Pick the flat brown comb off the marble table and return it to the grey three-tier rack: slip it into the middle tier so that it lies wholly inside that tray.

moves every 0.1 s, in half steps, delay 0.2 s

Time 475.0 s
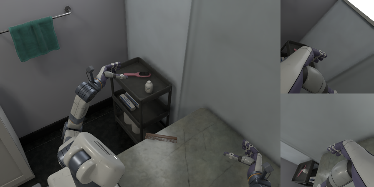C542 R595712403443519580582514555096t515488623i521606624m504606625r487607622l472604602e569753295 L476684497593512535535495407096t515512623i521394624m504394625r487393622l472396602e408755460

hold
Rm500498500
Ri498500500m500481499r500489501l500498501
Ri496500500m500456485r500458494l502476507
Ri495500500m502445462r502437467l506446496
Rm502459456r503450448l507439468
Ri498500500m502483469r502477457l505462455
Rl501489465
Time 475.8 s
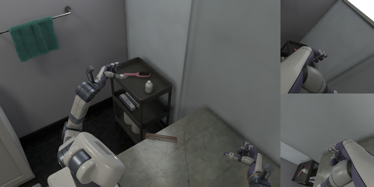C542 R595712403443519580582514555076t515488623i517605624m505552599r488550602l476562605e569753295 L476684497593512535535495407096t515512623i521394624m504394625r487393622l472396602e408755460

Rm500499494l500500486
Rm500500496r500500498l500502495
Rr500500498l500501497e508486484
Rr500500498e517464461
Rr500500498e523444444
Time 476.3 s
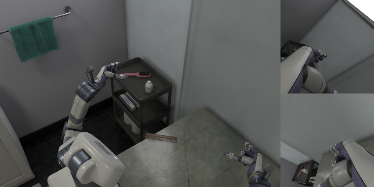C542 R595712403443519580582514555072t515488623i515605624m506544575r490539570l478539562e569753295 L476684497593512535535495407096t515512623i521394624m504394625r487393622l472396602e408755460

Rl501500499e523436444
R500500500e521434450
Rr500501499e517434455
Re514434463
Rr500501499e511438468
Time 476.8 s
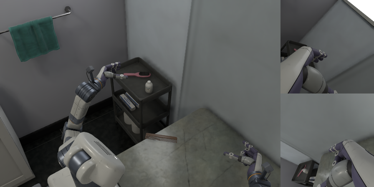C542 R595712403443519580582514555072t515488623i515605624m506544575r490539567l479539560e574741283 L476684497593511535535495407096t515512623i521394624m504394625r487393622l472396602e408755460

Re509440473
Re508438477
Re505442478
Re504446487
Re503448491
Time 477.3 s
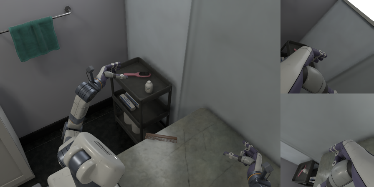C542 R595712403443518580582514555072t515488623i515605624m506544575r490540566l479539560e576725276 L476684497593511535535495407096t515512623i521394624m504394625r487393622l472396602e408755460

Re503448492
Re502450494
R501500498e500462494
Re499478496
hold
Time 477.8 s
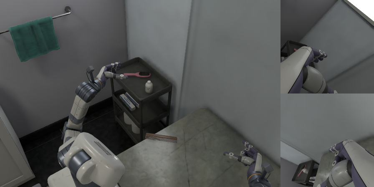C542 R595712403443518580582514555072t515488623i515605624m506544575r490540566l479539560e577712273 L476684497593512535535495407096t515512623i521394624m504394625r487393622l472396602e408755461

hold
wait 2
B500504498
B500511495
B500520491
B500527488
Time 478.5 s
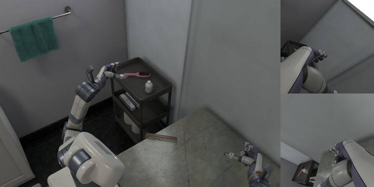C542 R595712403443518580582514555072t515488623i515605624m506544575r490540566l479539560e577709273 L476684497593512535535495407096t515512623i521394624m504394625r487393622l472396602e408755461

B500535484
B499542481
B498549477
B498555475
B497560472
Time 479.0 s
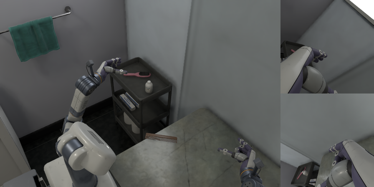C542 R589712408447518583585514551072t515488623i515605624m506544575r490540566l479539560e565709279 L475684508595512530531495405096t515512623i521394624m504394625r487393622l472396602e406755475

B495564471
B493568469
B491572467
B489574466
B488576465
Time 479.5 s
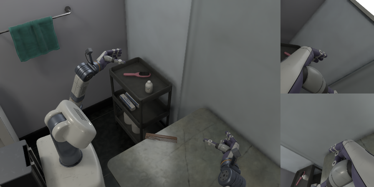C542 R577712419455518588589514543072t515488623i515605624m506544575r490540566l479539560e540709293 L473684530597512521521495402096t515512623i521394624m504394625r487393622l472396602e401755503

B486575465
B484573466
B482573466
B481570467
B480567468
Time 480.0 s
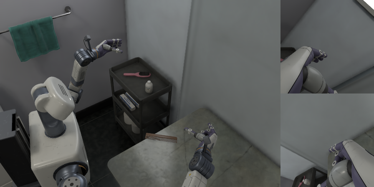C542 R559712432466519592594514531072t515488623i515605624m506544575r490540566l479539560e508709311 L470684555599512509509495401096t515512623i521394624m504394625r487393622l472396602e395755537

B480562470
B480558472
B481552475
B481546477
B483540480
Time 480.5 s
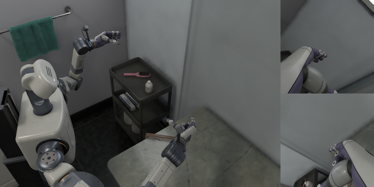C542 R541712444477519595597514521072t515488623i515605624m506544575r490540566l479539560e477709329 L466684575599511498498495400096t515512623i521394624m504394625r487393622l472396602e390755566

B486533483
B488526487
B491519490
B494513494
hold
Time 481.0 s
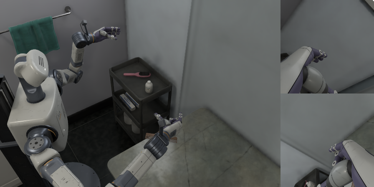C542 R530712450483519597598514514072t515488623i515605624m506544575r490540566l479539560e457709340 L463684587599511491491495401096t515512623i521394624m504394625r487393622l472396602e387755582

hold
hold
hold
hold
hold
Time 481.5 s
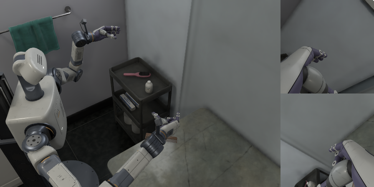C542 R528712451484518597598514513072t515488623i515605624m506544575r490540566l479539560e454709342 L463684588599512490490495401096t515512623i521394624m504394625r487393622l472396602e386755585

R499494504496502507500t500511501i500489501
R496488507491504514500
R491482514485510520500t500514501i500487501
R488486517480516523500t500512500i500488500
R487492519479524520500t500507500i500494500
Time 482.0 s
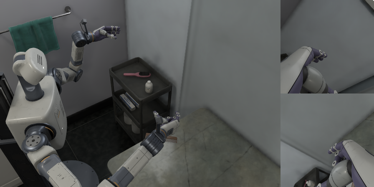C542 R528711452485520597598518512059t515496624i515596625m506544575r490540566l479539560e454705342 L463684588599512490490495401096t515512623i521394624m504394625r487393622l472396602e386755585

R488502517480530516500t500505500i500495500
R488512517481532513500t500504500i500496500
R489518515482534509500t500513500i500487500m500500497r500500498l500500498
R489524515484536505500t500504500i500495500m500500499r500500499l500499500e506452532
R491526514484538503500t500499500i500502500
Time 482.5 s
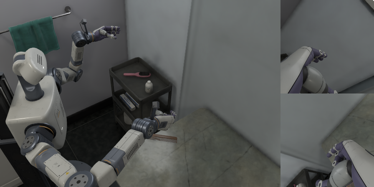C542 R525711456500535594593534488041t515508624i516585625m506544575r490540566l479539560e454685347 L463684589599511490490495401096t515512623i521394624m504394625r487393622l472396602e386755585

R491528514485538501500m500500501r500500501l500500501
R491530514485536501500
R491534514485536501500
R491536514485536501500
R492538512487538502500
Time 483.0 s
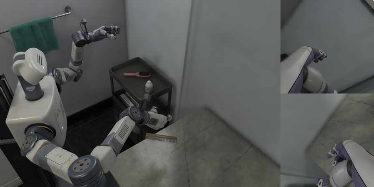C542 R523718459527548584583532455038t515511625i515583625m506544574r490540566l479539560e458677355 L463684589599512490490495401096t515512623i521394624m504394625r487393622l472396602e386755585

R492540512487536502500
R492540510487536502500
R494542511485536501500e529486585
R494542511487538502500
R494542511487538502500
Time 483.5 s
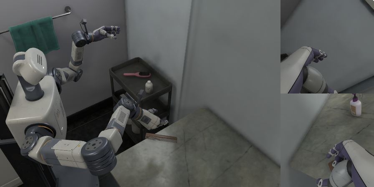C542 R522728461550557565564526428038t515510625i515583625m506544574r490540566l479539560e465673372 L463684589599512490490495401096t515512623i521394624m504394625r487393622l472396602e386755585

R494544511486538504500
R497544509486536504500
R497548509488536504500
R497548509488538504500
R497548508488538504500
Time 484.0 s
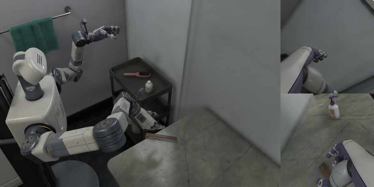C542 R522739463565565539537517409038t515510625i515583625m506544574r490540566l479539560e472674394 L463684589599512490490495401096t515512623i521394624m504394625r487393622l472396602e386755585

R497548508488538504500
R499550508488536504500
R499550508487536506500
R500548506489534507500
R500544506492532506500
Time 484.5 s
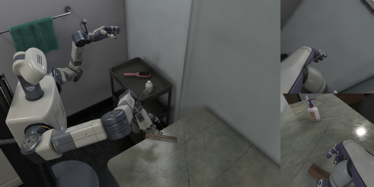C542 R521751463571570509506508400038t515510625i515583625m506544574r490540566l479539560e475684413 L463684589599512490490495401096t515512623i521394624m504394625r487393622l472396602e386755585

R501536504494526504500e502554539
R501528503495518503500e503550524
R500516500497510501500e502530507
hold
R500498500
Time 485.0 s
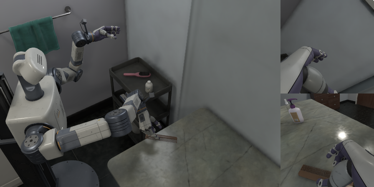C542 R521762464567573487480500402038t515510625i515583625m506544574r490540566l479539560e476697425 L463684589599512490490495401096t515512623i521394624m504394625r487393622l472396602e386755585

hold
hold
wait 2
R500504500
R499508502e503516499
R499512502500498500500e504524493
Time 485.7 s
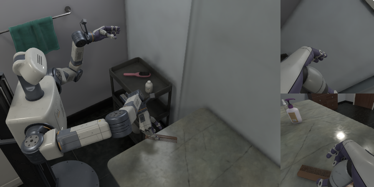C542 R521762464567573486479500402038t515510625i515583625m506544574r490540566l479539560e476698425 L463684589599511490490495401096t515512623i521394624m504394625r487393622l472396602e386755585

R499512502e504522495
R499512502e503522497
R499510502e503522499
R499512502e503524499
R499512502500498500500e503522499
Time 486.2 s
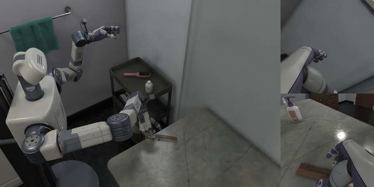C542 R521765464567573486480500402038t515510625i515583625m506544574r490540566l479539560e476702424 L463684589599512490490495401096t515512623i521394624m504394625r487393622l472396602e386755585

R499512502e502522494
R499512502e501520496
R499512502e499520496
R499512502e500518500
R499512502e500522500
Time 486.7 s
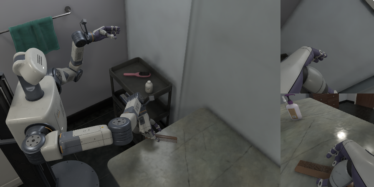C542 R521768465567573487480500402038t515510625i515583625m506544574r490540566l479539560e477708423 L463684589599512490490495401096t515512623i521394624m504394625r487393622l472396602e386755585

R501510503e499520496
R500512500e500520500
R500510500
R500512500
R500512500
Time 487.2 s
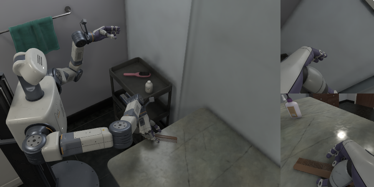C542 R521771465567573487480500402038t515510625i515583625m506544574r490540566l479539560e477713423 L463684589599512490490495401096t515512623i521394624m504394625r487393622l472396602e386755585

R500512500
R500500500
Ri499501500
Rt498500500
hold
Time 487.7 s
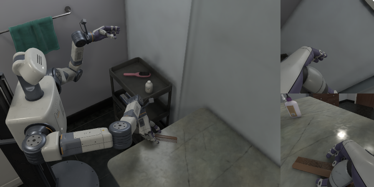C542 R521772465567573487481500402038t516510625i516583625m506544574r490540566l479539560e477714423 L463684589599511490490495401096t515512623i521394624m504394625r487393622l472396602e386755585

hold
Rt498500500
Rt499505500i500495500
hold
R500502500i500495500
Rt499504500i500495500
Ri500495500
Rt499504500i500495500
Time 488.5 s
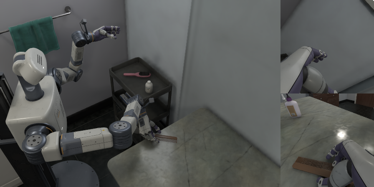C542 R521772465567573487480500402033t516513625i515579625m506544574r490540566l479539560e477714423 L463684589599511490490495401096t515512623i521394624m504394625r487393622l472396602e386755585

Rt499504500i500495500
Rt499505500i500495500
Rt499505500i500495500
Rt499505500i500494500
Rt499506500i500494500
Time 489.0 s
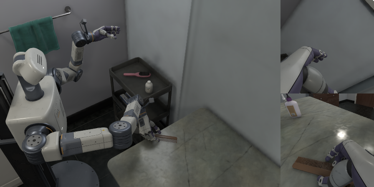C542 R521772465567573487480500402026t516517625i516572626m506544574r490540566l479539560e477714423 L463684589599511490490495401096t515512623i521394624m504394625r487393622l472396602e386755585

Rt499506500i500494500
Rt499504499
Rt499507498i500493498r500500499
Rt499509498i500492498m500500498r500500497l500500498
R502502501500498500500t499509498i500491497m500500497
Rt499509499i501491498m500500497r500500497l501500497
Rt499508498i501492498m500500497r500500497
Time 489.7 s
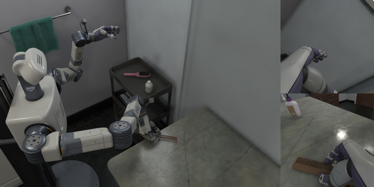C542 R521772465567573487480500402017t517524624i515566626m506544573r490540565l478539559e477714423 L463684589599511490490495401096t515512623i521394624m504394625r487393622l472396602e386755585

Rt499509498i501491498m500500497l501501498
Rt499510497i501490497m500500497r500501498l500501498
R502494501t499511498i501489497m500500497r500501498l500501498 L509504491
R502482501t500512497i502488496m500500497r500501498l500500498 L519508475501500503500
R503452499505494497500t500513497i502487496m500500497r500501498l500501498 L533512456503500505500
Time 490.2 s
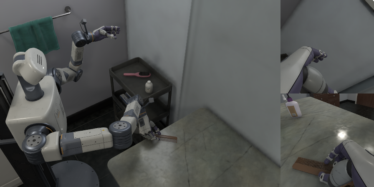C542 R521772465567573487481500402013t517526624i516563625m506544568r490540561l479540555e477714423 L463684589599511490490495401096t515512623i521394624m504394625r487393622l472396602e386755585

R502422494510484495500t500510497i501491497m500500497r500501497l500501498e504402468 L542516442503498505500
R503416492517476493500t500506498i501494498m500501498l500501498e502384454 L550518432504498508500e515456524
R505432491520472492500t500507498i501493498r500501498 L551518430e522448524
R505458491521470494500t500506499i501494499 L550520432504500508500e535450520
R507470492521468494500 L552522433504500508500
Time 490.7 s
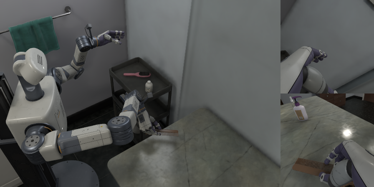C542 R522759465570571498491506401013t515526624i515563625m506544564r490542557l478541552e477698418 L471687577598515491491497400096t515512623i521394624m504394625r487393622l472396602e389749588

R507480492522468497500 L552520433504500508500
R507484492524470497500i501494498 L552520433502500507500
R509490492522472499500 L549520434502500507500
R508494494519472500500 L548520438504500508500
R508496496516476501500 L538516449
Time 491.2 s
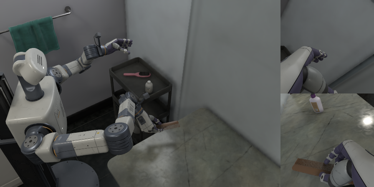C542 R523751464569566530517525405013t515526624i516563625m506545563r490542557l478541552e477691399 L483692561598521492492499400096t515512623i521394624m504394625r487393622l472396602e404741589

R504498495514482503500 L530512461503500503500e544498477
R501500496508488501500 L516508476501500503500
hold
hold
hold
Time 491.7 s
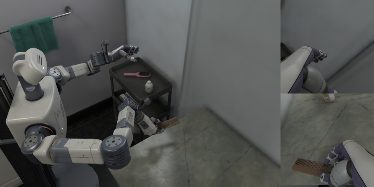C542 R524750464562561550534537414014t515526624i516563625m506545563r490542557l478541552e476691386 L492696549597525493493501400096t515512623i521394624m504394625r487393622l472396602e418741581

hold
hold
B500500503
B500500510
B500500521
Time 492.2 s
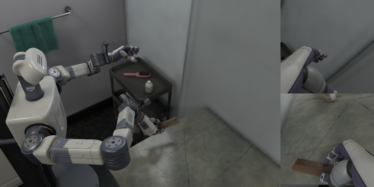C542 R524750464562560551534537414014t515526624i516563625m506545563r490542557l478541552e476691385 L492696549597525493493501400096t515512623i521394624m504394625r487393622l472396602e419741581

B500500532
B500500542
B500500549
B500500558
B500500566
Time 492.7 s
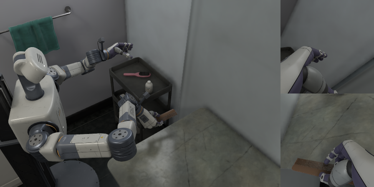C542 R523750480556560556543537418014t515526624i516563625m506545563r490542557l478541552e481691394 L482696561597525503503501400096t515512623i521394624m504394625r487393622l472396602e408741585

R499498502 B500500573
B500500577
B500500580
B500500585
B500500587
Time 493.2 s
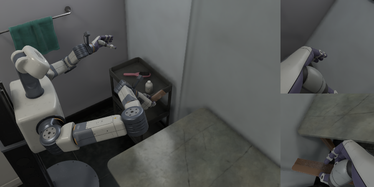C542 R512750517541561568562537431014t515526624i516563625m506545563r490542557l478541552e492691423 L453696585593525526527501404096t515512623i521394624m504394625r487393622l472396602e377741591

B500501587
B500501585
B500500583
B500500579
B500500575
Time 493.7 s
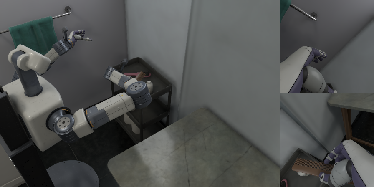C542 R487750557518561577580537452014t515526624i516563625m506545563r490542557l478541552e497691462 L410696605581525553555501416096t515512623i521394624m504394625r487393622l472396602e336741587

B500500569
B500500562
B500500554
B500500547
B500500537
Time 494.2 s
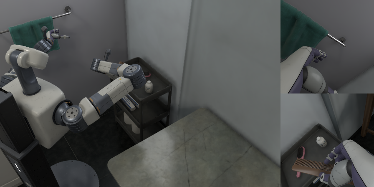C542 R458750583499561580589537473014t515526624i516563625m506545563r490542557l478541552e491691494 L372696610565525571574501432096t515512623i521394624m504394625r487393622l472396602e303741574

B500500527
B500500516
hold
hold
B500500500
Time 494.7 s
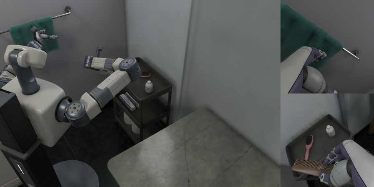C542 R444750592490561579591537483014t515526624i516563625m506545563r490542557l478541552e485691509 L356696610557525578580501440096t515512623i521394624m504394625r487393622l472396602e289741565

R500502500 L500502500
R500508500e500508500 L500508500e500508500
R500516500e500518500 L500516500e500518500
R500526500e500526500 L500526500e500526500
R500534500e500534500 L500534500e500534500
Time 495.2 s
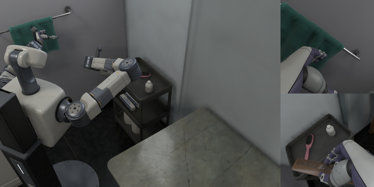C542 R444751592490560579591537483014t515526624i516563625m506545563r490542557l478541552e485692509 L356697610557525578580501441096t515512623i521394624m504394625r487393622l472396602e289742565

R500542500e499540502 L500542500e498540499
R500548500e499546502 L500548500e497546497
R500550500e499546502 L500550500e497548497
R500552500e499548502 L500550500e497548497
R500546500e499544502 L500546500e498546499
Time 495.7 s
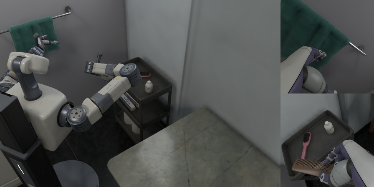C542 R445761592490561579591537483014t515526624i516563625m506545563r490542557l478541552e485701509 L356708610557525578580501441096t515512623i521394624m504394625r487393622l472396602e289751565

R500544500e500544500 L500544500e500544500
R500542500e500544500 L500542500e500544500
R500542500e500542500 L500540500e500542500
R500538500e500540500 L500538500e500540500
R500538500e500538500 L500540500e500540500
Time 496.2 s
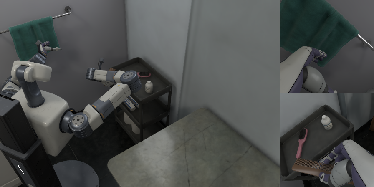C542 R444773592490560579591537483014t515526624i516563625m506545563r490542557l478541552e485712509 L356719610557525578580501441096t515512623i521394624m504394625r487393622l472396602e288762564

R500540500e500540500 L500540500e500540500
R500538500e500538500 L500538500e499538502
R500540500e500542500 L500540500e500540500
R500540500e500540500 L500540500e500540500
R500540500e500540500 L500540500e500540500
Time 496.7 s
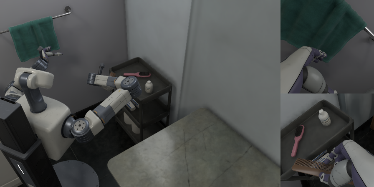C542 R445782592490560579591537483014t515526624i516563625m506545563r490542557l478541552e485722509 L356729610557525578580501441096t515512623i521394624m504394625r487393622l472396602e288772564

R500540500e500540500 L500540500e500540500
R498542499e500542500 L500542500e500542500
R500542500e500542500 L500542500e500542500
R500542500e500542500 L500542500e500542500
R500540500e500540500 L500540500e500542500
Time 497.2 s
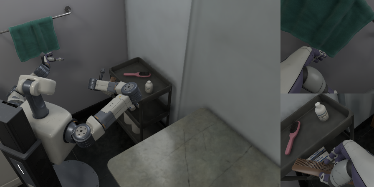C542 R444793592490560579591537483014t515526624i516563625m506545563r490542557l478541552e485732509 L356739610557525578580501441096t515512623i521394624m504394625r487393622l472396602e288782564

R500536500e500538500 L500536500e501538503
R500540500e500540500 L500540500e499540502
R500544500e500544500 L500544500e500544500
R500542500e500542500 L500542500e500544500
R500542500e500542500 L500542500e500542500
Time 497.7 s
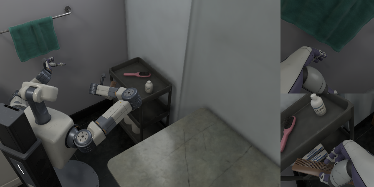C542 R444803592490561579591537483014t515526624i516563625m506545563r490542557l478541552e485743509 L356749610557525578580501441096t515512623i521394624m504394625r487393622l472396602e288793564

R500540500e500542500 L500542500e500542500
R500542500e500542500 L500542500e500542500
R500542500e500542500 L500542500e500542500
R500542500e500542500 L500542500e500542500
R500540500e500540500 L500540500e500540500
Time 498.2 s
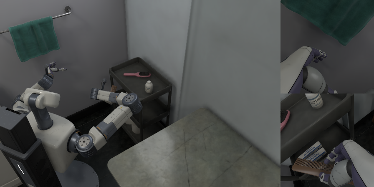C542 R444813592490560579591537483014t515526624i516563625m506545563r490542557l478541552e485753509 L356760610557525578580501441096t515512623i521394624m504394625r487393622l472396602e288803564

R500540500e500540500 L500538500e500540500
R500538500e500538500 L500538500e500538500
R500536500e500538500 L500538500e499538502
R500530500e501536498 L500532500e504536506
R500524500e501530498 L500524500e506530508
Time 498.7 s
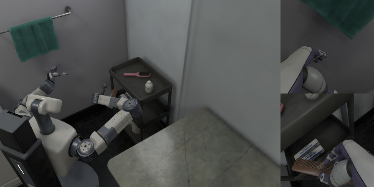C542 R444823592490560579591537483014t515526624i516563625m506545563r490542557l478541552e485763509 L356770610557525578580501441096t515512623i521394624m504394625r487393622l472396602e288813564

R500514500 L500514500e503518505
hold
hold
hold
hold
R513510504499500491500
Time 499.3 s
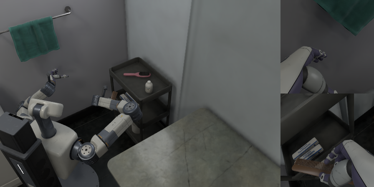C542 R444827592490560579591537483014t515526624i516563625m506545563r490542557l478541552e485769509 L356774610557525578580501441096t515512623i521394624m504394625r487393622l472396602e289819565

R527518509499500483500
R544528514499500472500
R556534516499498466500
R566538518499498464500
R570542519499498464500
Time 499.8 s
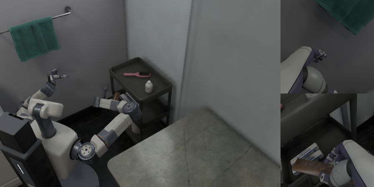C542 R451831594498562578596524483014t515526624i516563625m506545563r490542557l478541552e484770510 L356774610557525578580501441096t515512623i521394624m504394625r487393622l472396602e289819565

R574544518498498461500
R578544519498498461500
R584546521497500463500t501508498i501493498
R587548523496500467500t501510498i501491497
R589550523495500471500t501512497i501489496m500500499
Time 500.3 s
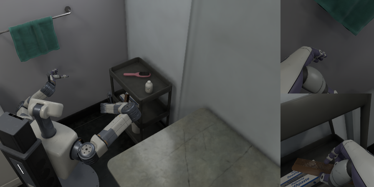C542 R470842599517561578599492485014t515526624i516563625m506545563r490542557l478541552e483774512 L356774610557525578580501441096t515512623i521394624m504394625r487393622l472396602e289819565

R591550524496500475500t501513497i501487496
R588552527496500482500t501515496i502486495r499501499l500500499
R587554529494502487500t502516496i503485495
R582556533492504499500
R578558537492506510500i502485495
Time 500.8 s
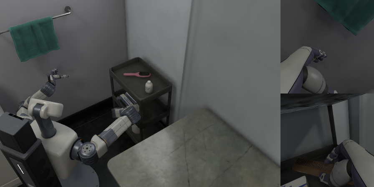C542 R493855605530559575595470486014t515526624i515563625m506545563r490543556l478542551e482784514 L356774610557525578580501441096t515512623i521394624m504394625r487393622l472396602e289819565

R565556540492508523500
R552554540492508531500
R536546537492506535500
R522536530495504534500
R511526523498504527500
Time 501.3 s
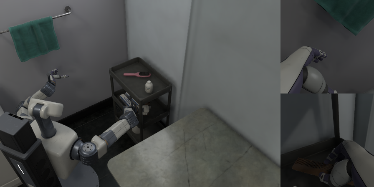C542 R510869614524568569597483483013t515526624i515563625m506545562r490543556l478542551e479796516 L356774610557525578580501441096t515512623i521394624m504394625r487393622l472396602e289819565

R505518516497502520500
R501510509498502512500t501513496i502488496
Rt500508498i501493498
Rt500506499i501494499
Rm500500501l501500501
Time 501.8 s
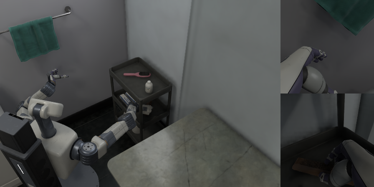C542 R512874618513573567598500481013t515526624i515563625m506545562r490543556l478542551e475802518 L356774610557525578580501441096t515512623i521394624m504394625r487393622l472396602e289819565

R500500500r500500501
R500502500i501494498
R500506500
R500510500
R500512500
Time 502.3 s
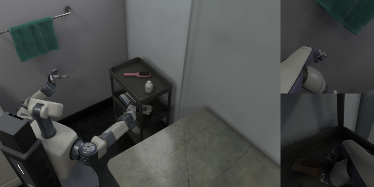C542 R512874618513573567598500481013t515526624i516563625m506545563r490543557l478542551e475802518 L356774610557525578580501441096t515512623i521394624m504394625r487393622l472396602e289819565

R500510500
R497510501
R499510502
R500512500
R501512498
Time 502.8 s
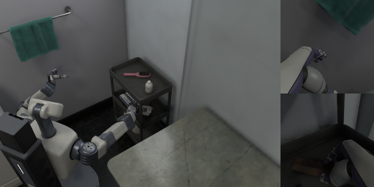C542 R512877618513573567598500481013t515526624i516563625m506545563r490543557l478542552e474805518 L356774610557525578580501441096t515512623i521394624m504394625r487393622l472396602e289819565

R500500500t500507498
R500498500t500508498i501493498r500500499
hold
Rm500500499l500500499
hold
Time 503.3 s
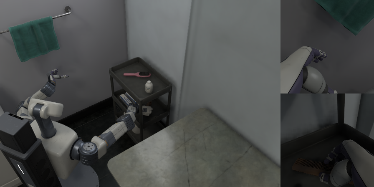C542 R512878618513573567598500481013t515526624i516563625m506545563r490543557l478542552e473805519 L356774610557525578580501441096t515512623i521394624m504394625r487393622l472396602e289819565

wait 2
R498498499t500502499i500500499m500500502r500499502l500499501
R498496499t500492500i499511500m500499504r500497504l501498505
R500494500t500486500i499518500m500499510r500498509l501497506
Rm500500506r500499508l501499507
Ri500509500m500500506r500500505
Rm500500504r500500502
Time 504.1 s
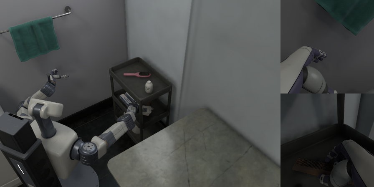C542 R511877618513573567598500481024t515520624i515573625m506544567r490540561l478539555e473805518 L356774610557525578580501441096t515512623i521394624m504394625r487393622l472396602e289819565

hold
hold
R501490496501498492500t500498500i500502500
R501478492501496484500
R494464485502496475500
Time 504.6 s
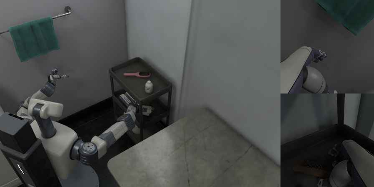C542 R512877618513573567598500481036t515512624i515582625m506544574r490540566l479539559e474805518 L356774610557525578580501441096t515512623i521394624m504394625r487393622l472396602e289819565

R486454479504494470500
R466448470506494468500
R447446461509494472500
R430450458511494478500
R424458456511496487500t500495500i500505500
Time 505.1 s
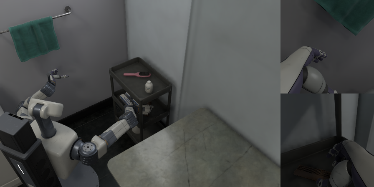C542 R509867614525568569597480484039t515510624i515583625m506544574r490540566l479539559e478796517 L356774610557525578580501441096t515512623i521394624m504394625r487393622l472396602e289819565

R419466452510498495500t500485500i500515500
R417470451510498501500
R416474449509500509500
R416478447508502513500i500502500
R417480445509502518500
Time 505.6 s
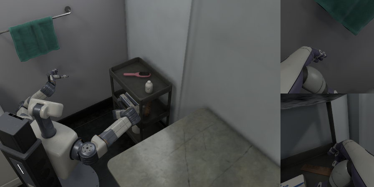C542 R490856603529558576595471485057t515498624i515596625m506544575r490540566l479539559e482786514 L356774610557525578580501441096t515512623i521394624m504394625r487393622l472396602e289819565

R420482442508502521500e506484494
R428484443506502525500e509484491
R436488445504502525500
R450494454501502522500
R463494465501502517500
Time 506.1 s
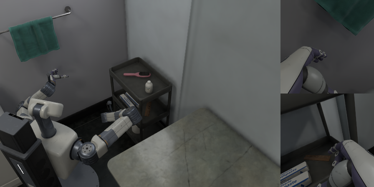C542 R470851589522556580598487482061t515495624i515598625m506544574r490540566l479539559e484782512 L356774610557525578580501441096t515512623i521394624m504394625r487393622l472396602e289819565

R481496481501502511500
hold
hold
hold
hold
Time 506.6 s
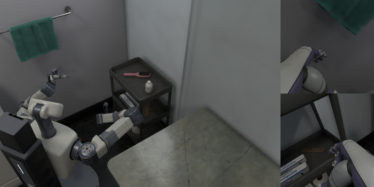C542 R462849581516557581598500481061t515495624i515598625m506544575r490540566l479539559e486782510 L356774610557525578580501441096t515512623i521394624m504394625r487393622l472396602e289819565

hold
hold
hold
hold
hold
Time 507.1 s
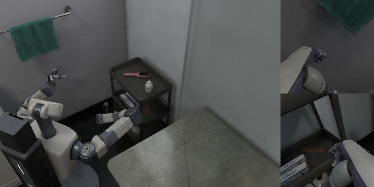C542 R462850582516557580598500481061t515495624i515598625m506544575r490540566l479539559e486782510 L356774610557525578580501441096t515512623i521394624m504394625r487393622l472396602e289819565

hold
hold
hold
hold
hold
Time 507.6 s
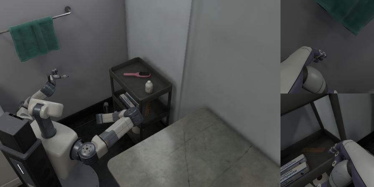C542 R462850582516557580598500481061t515495624i515598625m506544575r490540566l479539559e486782510 L356774610557525578580501441096t515512623i521394624m504394625r487393622l472396602e289819565

done
